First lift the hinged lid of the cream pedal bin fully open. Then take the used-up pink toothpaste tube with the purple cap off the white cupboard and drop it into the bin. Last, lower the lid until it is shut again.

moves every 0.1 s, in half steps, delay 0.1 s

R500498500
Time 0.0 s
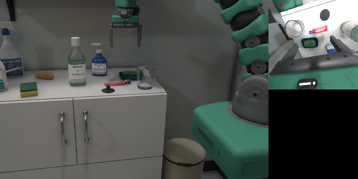C521 R489557535500600500402500480110e530469497

R514504497502498500500
R534514495504496501500
R557522500511492504500
R572532513520486506500
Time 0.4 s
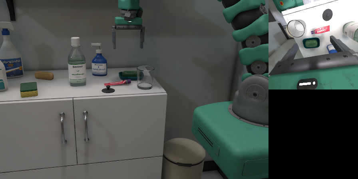C521 R495561535499600504403500477110e534467495

R579528524528484508500
R575524533532486507500
R568518539534486505500
R564518542535486503500
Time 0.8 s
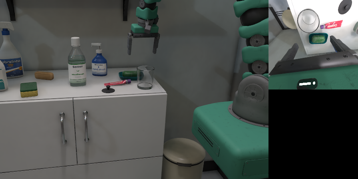C521 R511567542492596525406501466110e546465489

R565518545537484500500
R568520549536484496500
R572530550531484491500
R578538551526482488500
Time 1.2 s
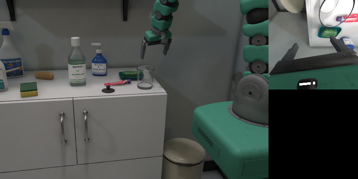C521 R526572552490588547411513457110e550469486

R582548550519482484500
R583558544512482479500
R575566537506482480500
R572574532504482481500
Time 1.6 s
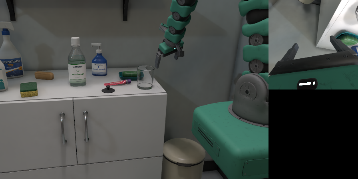C521 R543585561494584553420528447110e551478494

R565580525502480481500
R561586518502480481500
R557592508501480484500
R547594502501478484500
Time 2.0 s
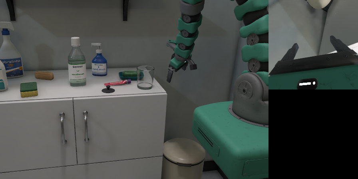C521 R556603566497584554433538436110e550494504

R542600497501478485500
R537600492501478487500
R534602487501478487500e463628500
R525600484501478487500
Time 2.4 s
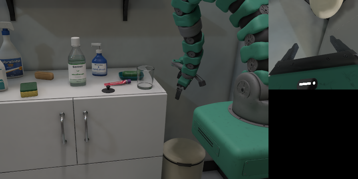C521 R565625564497584553449545427110e543518508

R522602477499480488500
R521602473500480490500e495610503
R516602472502480489500e506596517
R516602470499482488500e511590522
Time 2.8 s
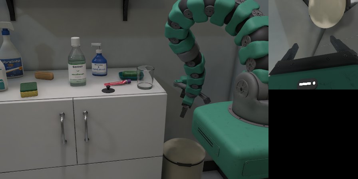C521 R569647559496584553465549420110e541543508

R514600468499482488500e514590519
R511598467502484489500e517588521
R509598463504484489500e519590521
R509598463506486491500e521594514
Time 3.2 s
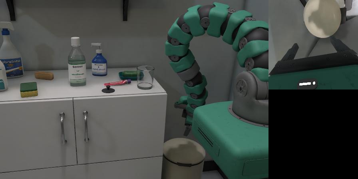C521 R572670553497584554479553418110e544562512

R506596462509486492500e527596513
R504594462509488494500e535596511
R500592463507490496500
R500588461
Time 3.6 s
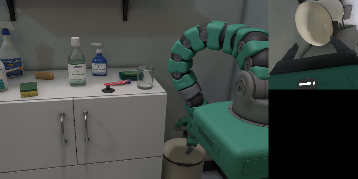C521 R572691545497580559489559420110e550583514

R499572467500498500500
R497552478
R499530488
R499510494
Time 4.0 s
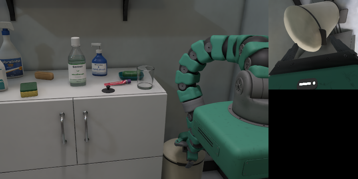C521 R572704540497580560490559420110e558595517

hold
hold
hold
hold
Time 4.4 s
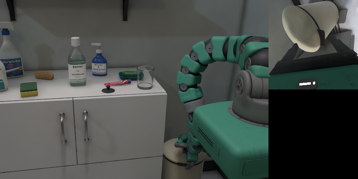C521 R572704539496580559490559420110e559595517

hold
R500496498
hold
hold
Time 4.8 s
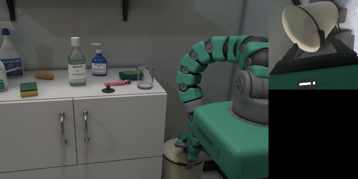C521 R572704539496580559490559420110e558595517

R498498500
R498508509
R496518519500498502500
R496524528501498504500
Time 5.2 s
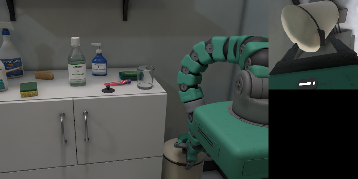C521 R571706541496580559490559420110e562596519

R494524530501496506500
R498522527
R499516523501498504500
R497496513
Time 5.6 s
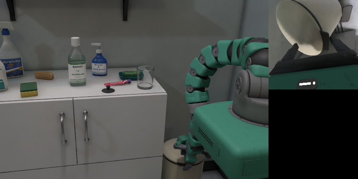C521 R570711547493580559490559420110e571601525

R498476502
R500462498
R501452504
R498434509
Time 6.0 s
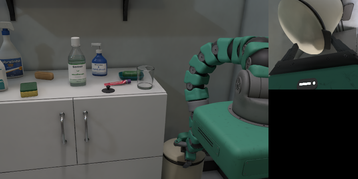C521 R570705547492580559490558419110e566594524

R501420514500500500500
R501408524500500500500
R503402534498502498500
R504404548498502498500e463412488
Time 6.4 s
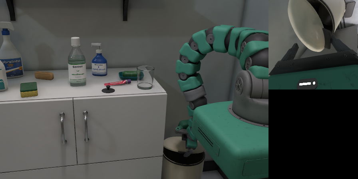C521 R571687551492581557490557418110e554577519

R505410560500502498490e485416505
R509416570500502498500e507416525
R510424576498502498460e524418536
R512430583496502499460
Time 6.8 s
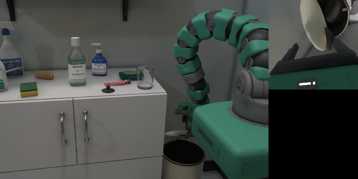C521 R573669565493583556490555417078e555558523

R511438588496502499462
R510446594496502499500
R512456594494502499500
R514460595496500499500
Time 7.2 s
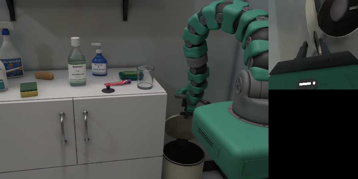C521 R575658584495586551489550414040e567545535

R513468589496500501500
R512476573
R509482560498500500500
R505488544
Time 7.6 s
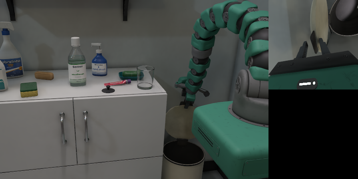C521 R577653601495587548489548413040e578540546

R504490536500500500500
R503492526500500500500
R505494522
R503494512500500500500
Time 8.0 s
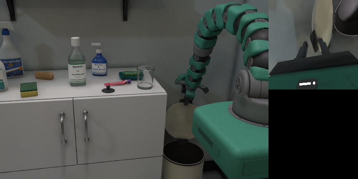C521 R578653607495588548489547412040e582540550

R501494504
hold
hold
hold
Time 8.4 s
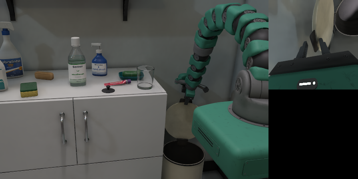C521 R578652608495588548489547412040e583540550

hold
R499476488
R497452476
R479428468498498500500
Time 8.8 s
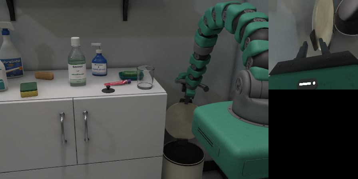C521 R578647606495587548489548413040e581535549

R459422462496496501500
R440414460497494503500
R437416456499494504503
R435412457501492506500
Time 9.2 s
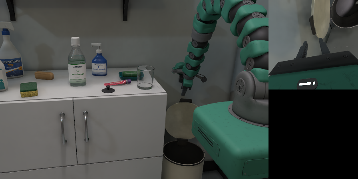C521 R567630598491588548491547412040e575518541

R437414454504492507505
R436416450504492509500
R438416450506492511503
R437414446504490511500
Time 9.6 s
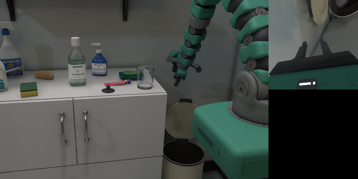C521 R554612588483584551493551414048e570502529

R437416444503490512500
R438420440497490513500
R440422437492488512505
R440424437492488512500
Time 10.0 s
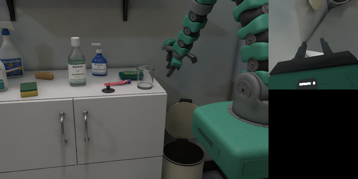C521 R542595576473583549495550413053e572487518

R437426434490488512500
R435430428488488513500
R434432428486486513500
R433438424481486508500
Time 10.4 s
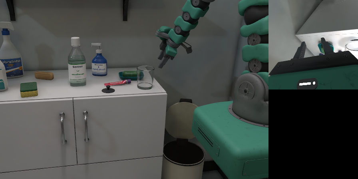C521 R528580562462583541498544410053e578477509

R430446423477486505503
R424454420471488498500
R420466423468488493500
R413488429466486487500
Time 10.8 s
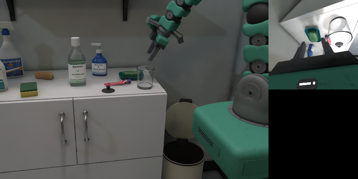C521 R512570546460589522507526404056e577473506

R409504438468486482500
R406530455472488482500
R410546472478490484500
R418560489485494487500
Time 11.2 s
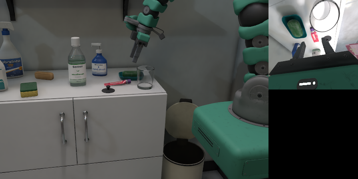C521 R493575536471596499517504402056e555480510

R429562501494498491500
R450554507
R469538509
R485518505500500502500
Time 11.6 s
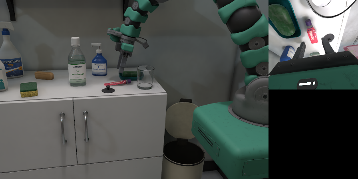C521 R481587537475597495518500402056e539490512

hold
hold
hold
hold
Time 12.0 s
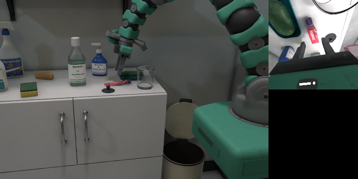C521 R480588537475597495519500402056e539491512

hold
R493518497502500500497
R487536495500498500496
R484546493500498500500
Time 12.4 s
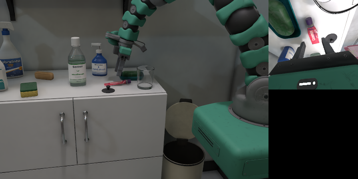C521 R479592537475597495519500402052e537494513

R487542495500500500497
R489538494
R491528498502500502497
R496514499
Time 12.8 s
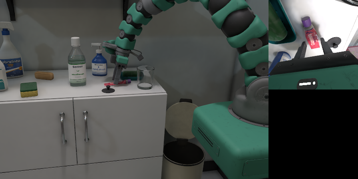C521 R476600536475597495519500402046e532499513

hold
hold
R500498500500500500497
R500498500500500500496
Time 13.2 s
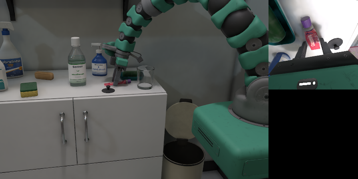C521 R476601536474597495519500402043e532500513

R500498498500500500497
R502498498
R502498498500500500497
hold
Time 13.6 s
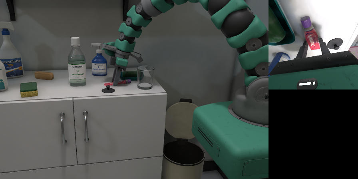C521 R476601536474597495519500402038e532500513

R500498500500500500497
hold
R500494500
R502476500
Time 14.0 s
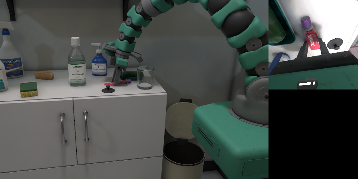C521 R476601536474597495519500402037e532500513

R504456499
R506432501
R506420501
R506426501
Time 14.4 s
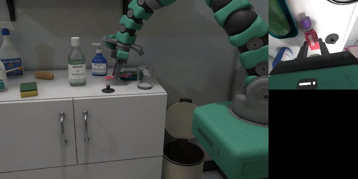C521 R477588536474596496519501402037e536491511

R504446499
R502470500
R500486500
hold
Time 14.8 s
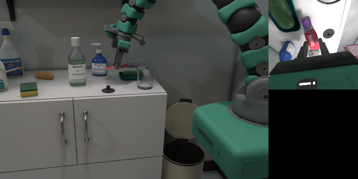C521 R478581536474597495519501402037e538487510

hold
R503474497
R512450497502502502500
R535436503508504507500
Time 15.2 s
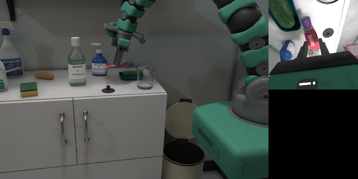C521 R479576536474596496519501402037e540483509

R561442509512506510500
R584460519515506513500
R594482529520508516500
R598496536522508518500
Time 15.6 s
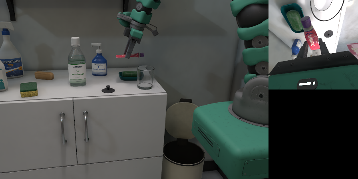C521 R495568540465593509513515402037e561474507

R598504536524508515500
R598510538523508513500
R598520538522510510500
R598530538520510506500
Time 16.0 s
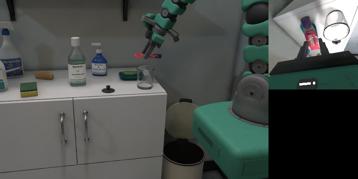C521 R517571549457586528504533406037e581473505

R595536535516508501500
R593544535513508495500
R589552532509508492500
R584562531508508490500
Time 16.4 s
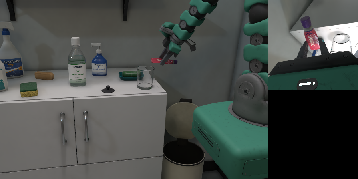C521 R537581557460583539499542409037e588477507

R580568528508510490500
R573578525506510489500
R569580524506508489500
R560588522506508491500
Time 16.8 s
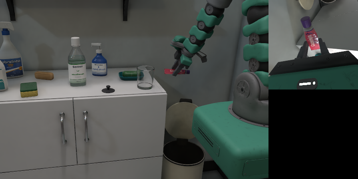C521 R553598562468584545497546411037e585487514

R554590521506510491500
R547596519504510491500
R540596516504508491500
R535600513505508493500
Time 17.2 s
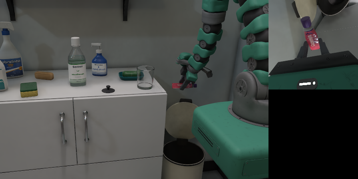C521 R564619566476584549495549413037e576504523

R530600514505508493500
R527602511502508491500
R520604508502506491500
R518604506500506492500
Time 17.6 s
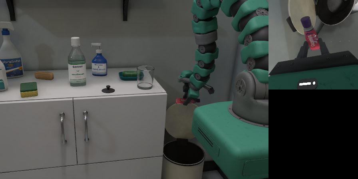C521 R570641569483584551493551414037e568527530

R515606503498508492500
R511604504497508495500
R507604505499506494500e498602519
R506606501499506494500
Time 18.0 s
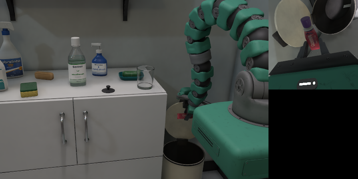C521 R573665570489586550491549413037e566549534

R502606502501506496500
R502606500501504496500
R500606500502504498500
R497606497
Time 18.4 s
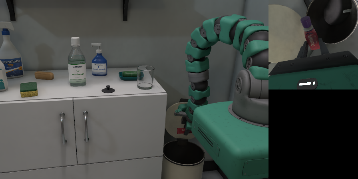C521 R574688570494586551489550414037e571571537

R496606499
R498602498
R500594498
R500572498
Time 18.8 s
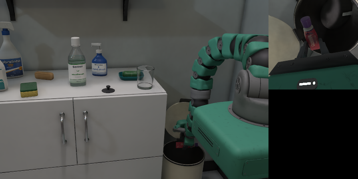C521 R574710570494586551489550414037e581593539

R500550498500500500519
R498522500
hold
hold
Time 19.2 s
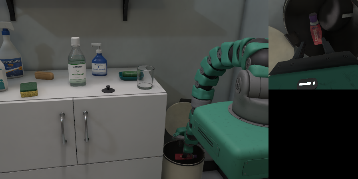C521 R574717570494586551489550414056e583600539

hold
hold
hold
hold
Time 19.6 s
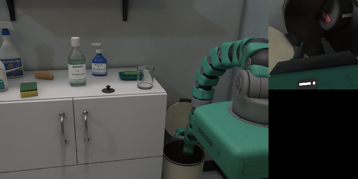C521 R573717570494586551489550414056e583600539

R498476500
R498450500
R498424502
R500408508
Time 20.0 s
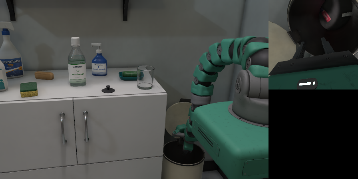C521 R573708570494586551489550414056e580591539

R501400512
R503396522498500500500
R505398525
R502398530498500498497
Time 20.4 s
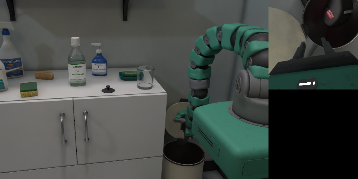C521 R574687574494586550489549414056e573570539

R503396532
R505398532
R506400536498502500500
R504398540
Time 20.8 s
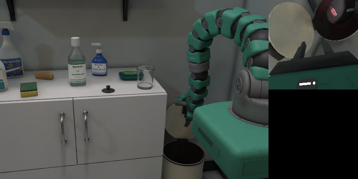C521 R575666580494587549489548413053e570550539

R505400542498500498500
R505406544
R510424557
R512446567
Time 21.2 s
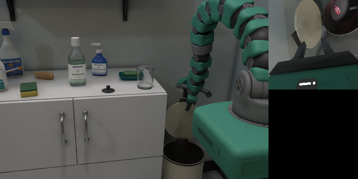C521 R577647590495587548489547413053e575532541

R511468559
R506478540
R504486520
hold
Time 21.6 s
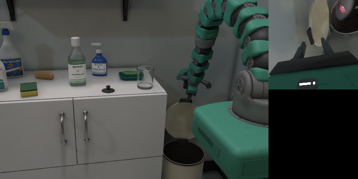C521 R579642600495588548489547412053e581529546

hold
hold
R500512508
R499526516
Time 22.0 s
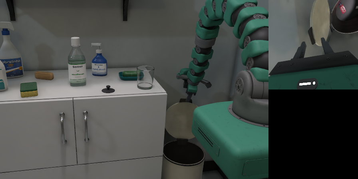C521 R578643601495588548489547413053e581530546

R499536523
R501536524500502500472
R499534525
R499528516
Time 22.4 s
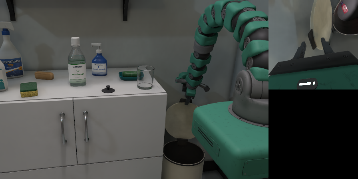C521 R578652606495588548488547412053e582539550

R498514498
R498504482502498500500
R494504462504498499500
R495508446
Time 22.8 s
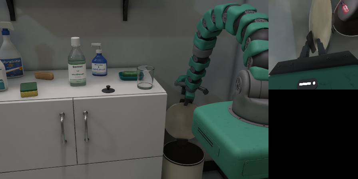C521 R577654603495587549489548413025e579542547

R492512434504500501500
R489516431
R488520427502500500500
R488522427504500499500
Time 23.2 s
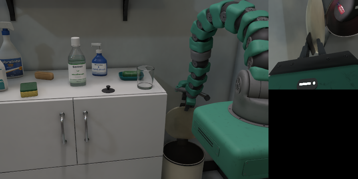C521 R575658588495586551489551414025e571544539

R490526426
R489532431502500502506
R491538430502500502500
R491544430502498500540e465552471
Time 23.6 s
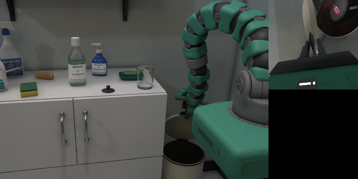C521 R574664573494584555489554417031e561551530

R491548428502498502540
R489552431504498501540
R492562434504500501539
R494570442504500501500
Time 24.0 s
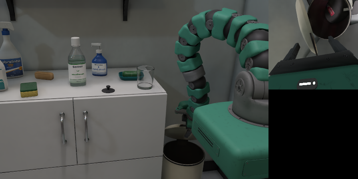C521 R572676559493582557489556418110e554566523

R496574454504498501500
R497576458502498502500
R497572468502500502500
R498566480
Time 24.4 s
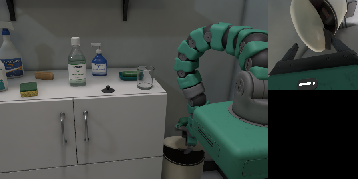C521 R571692550492580559490559420110e557583521

R499558486
R500548490500498500500
R499540494
R500530498
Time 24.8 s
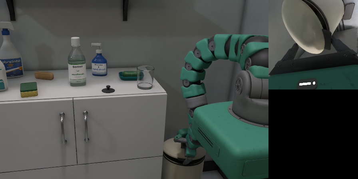C521 R570705548492580560490559420110e565594524

R502520500
R502514498
R502508500
R500506500
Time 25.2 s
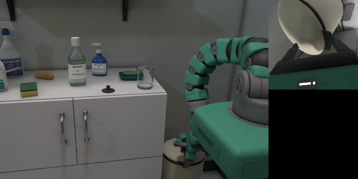C521 R570709547492580559490559420110e569598525

R500504502
R500504502
R498504502
R498504502
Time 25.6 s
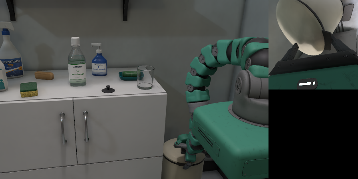C521 R570710547492580559490558420110e571600525

R498504500
R500504498
hold
hold
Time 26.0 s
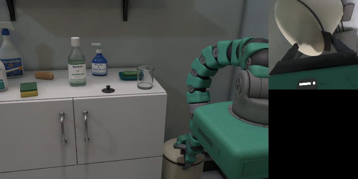C521 R570712548492580559490559420110e571601526

hold
R502490489
R501478477
R500464469
R499454467
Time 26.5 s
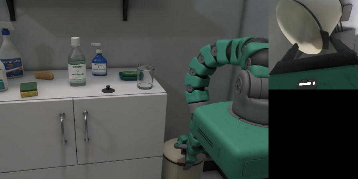C521 R570708544491580559490559420110e567598522

R501438477
R501424496
R505418522496502501500
R505422544494502501500
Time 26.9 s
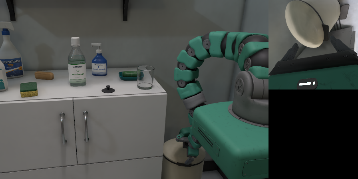C521 R571693542491581558490558419110e553585515

R509430553494502499500
R507440552494500499500
R505456542494500499500
R502468530
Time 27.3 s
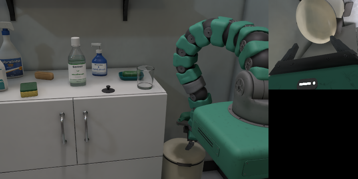C521 R572681553491583554489553416110e554570520

R503484514
R500494502500500500500
hold
hold
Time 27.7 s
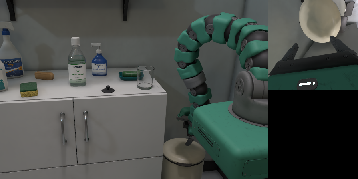C521 R573679555491584554489553416110e555568521

hold
hold
hold
hold
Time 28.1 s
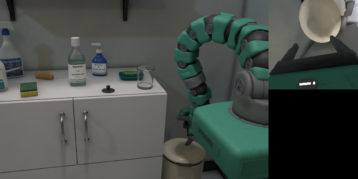C521 R573679555491584554489553416110e555568521

hold
hold
hold
hold
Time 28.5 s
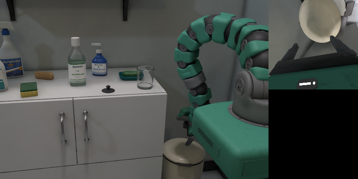C521 R573679555491584554489553416110e555568521

done
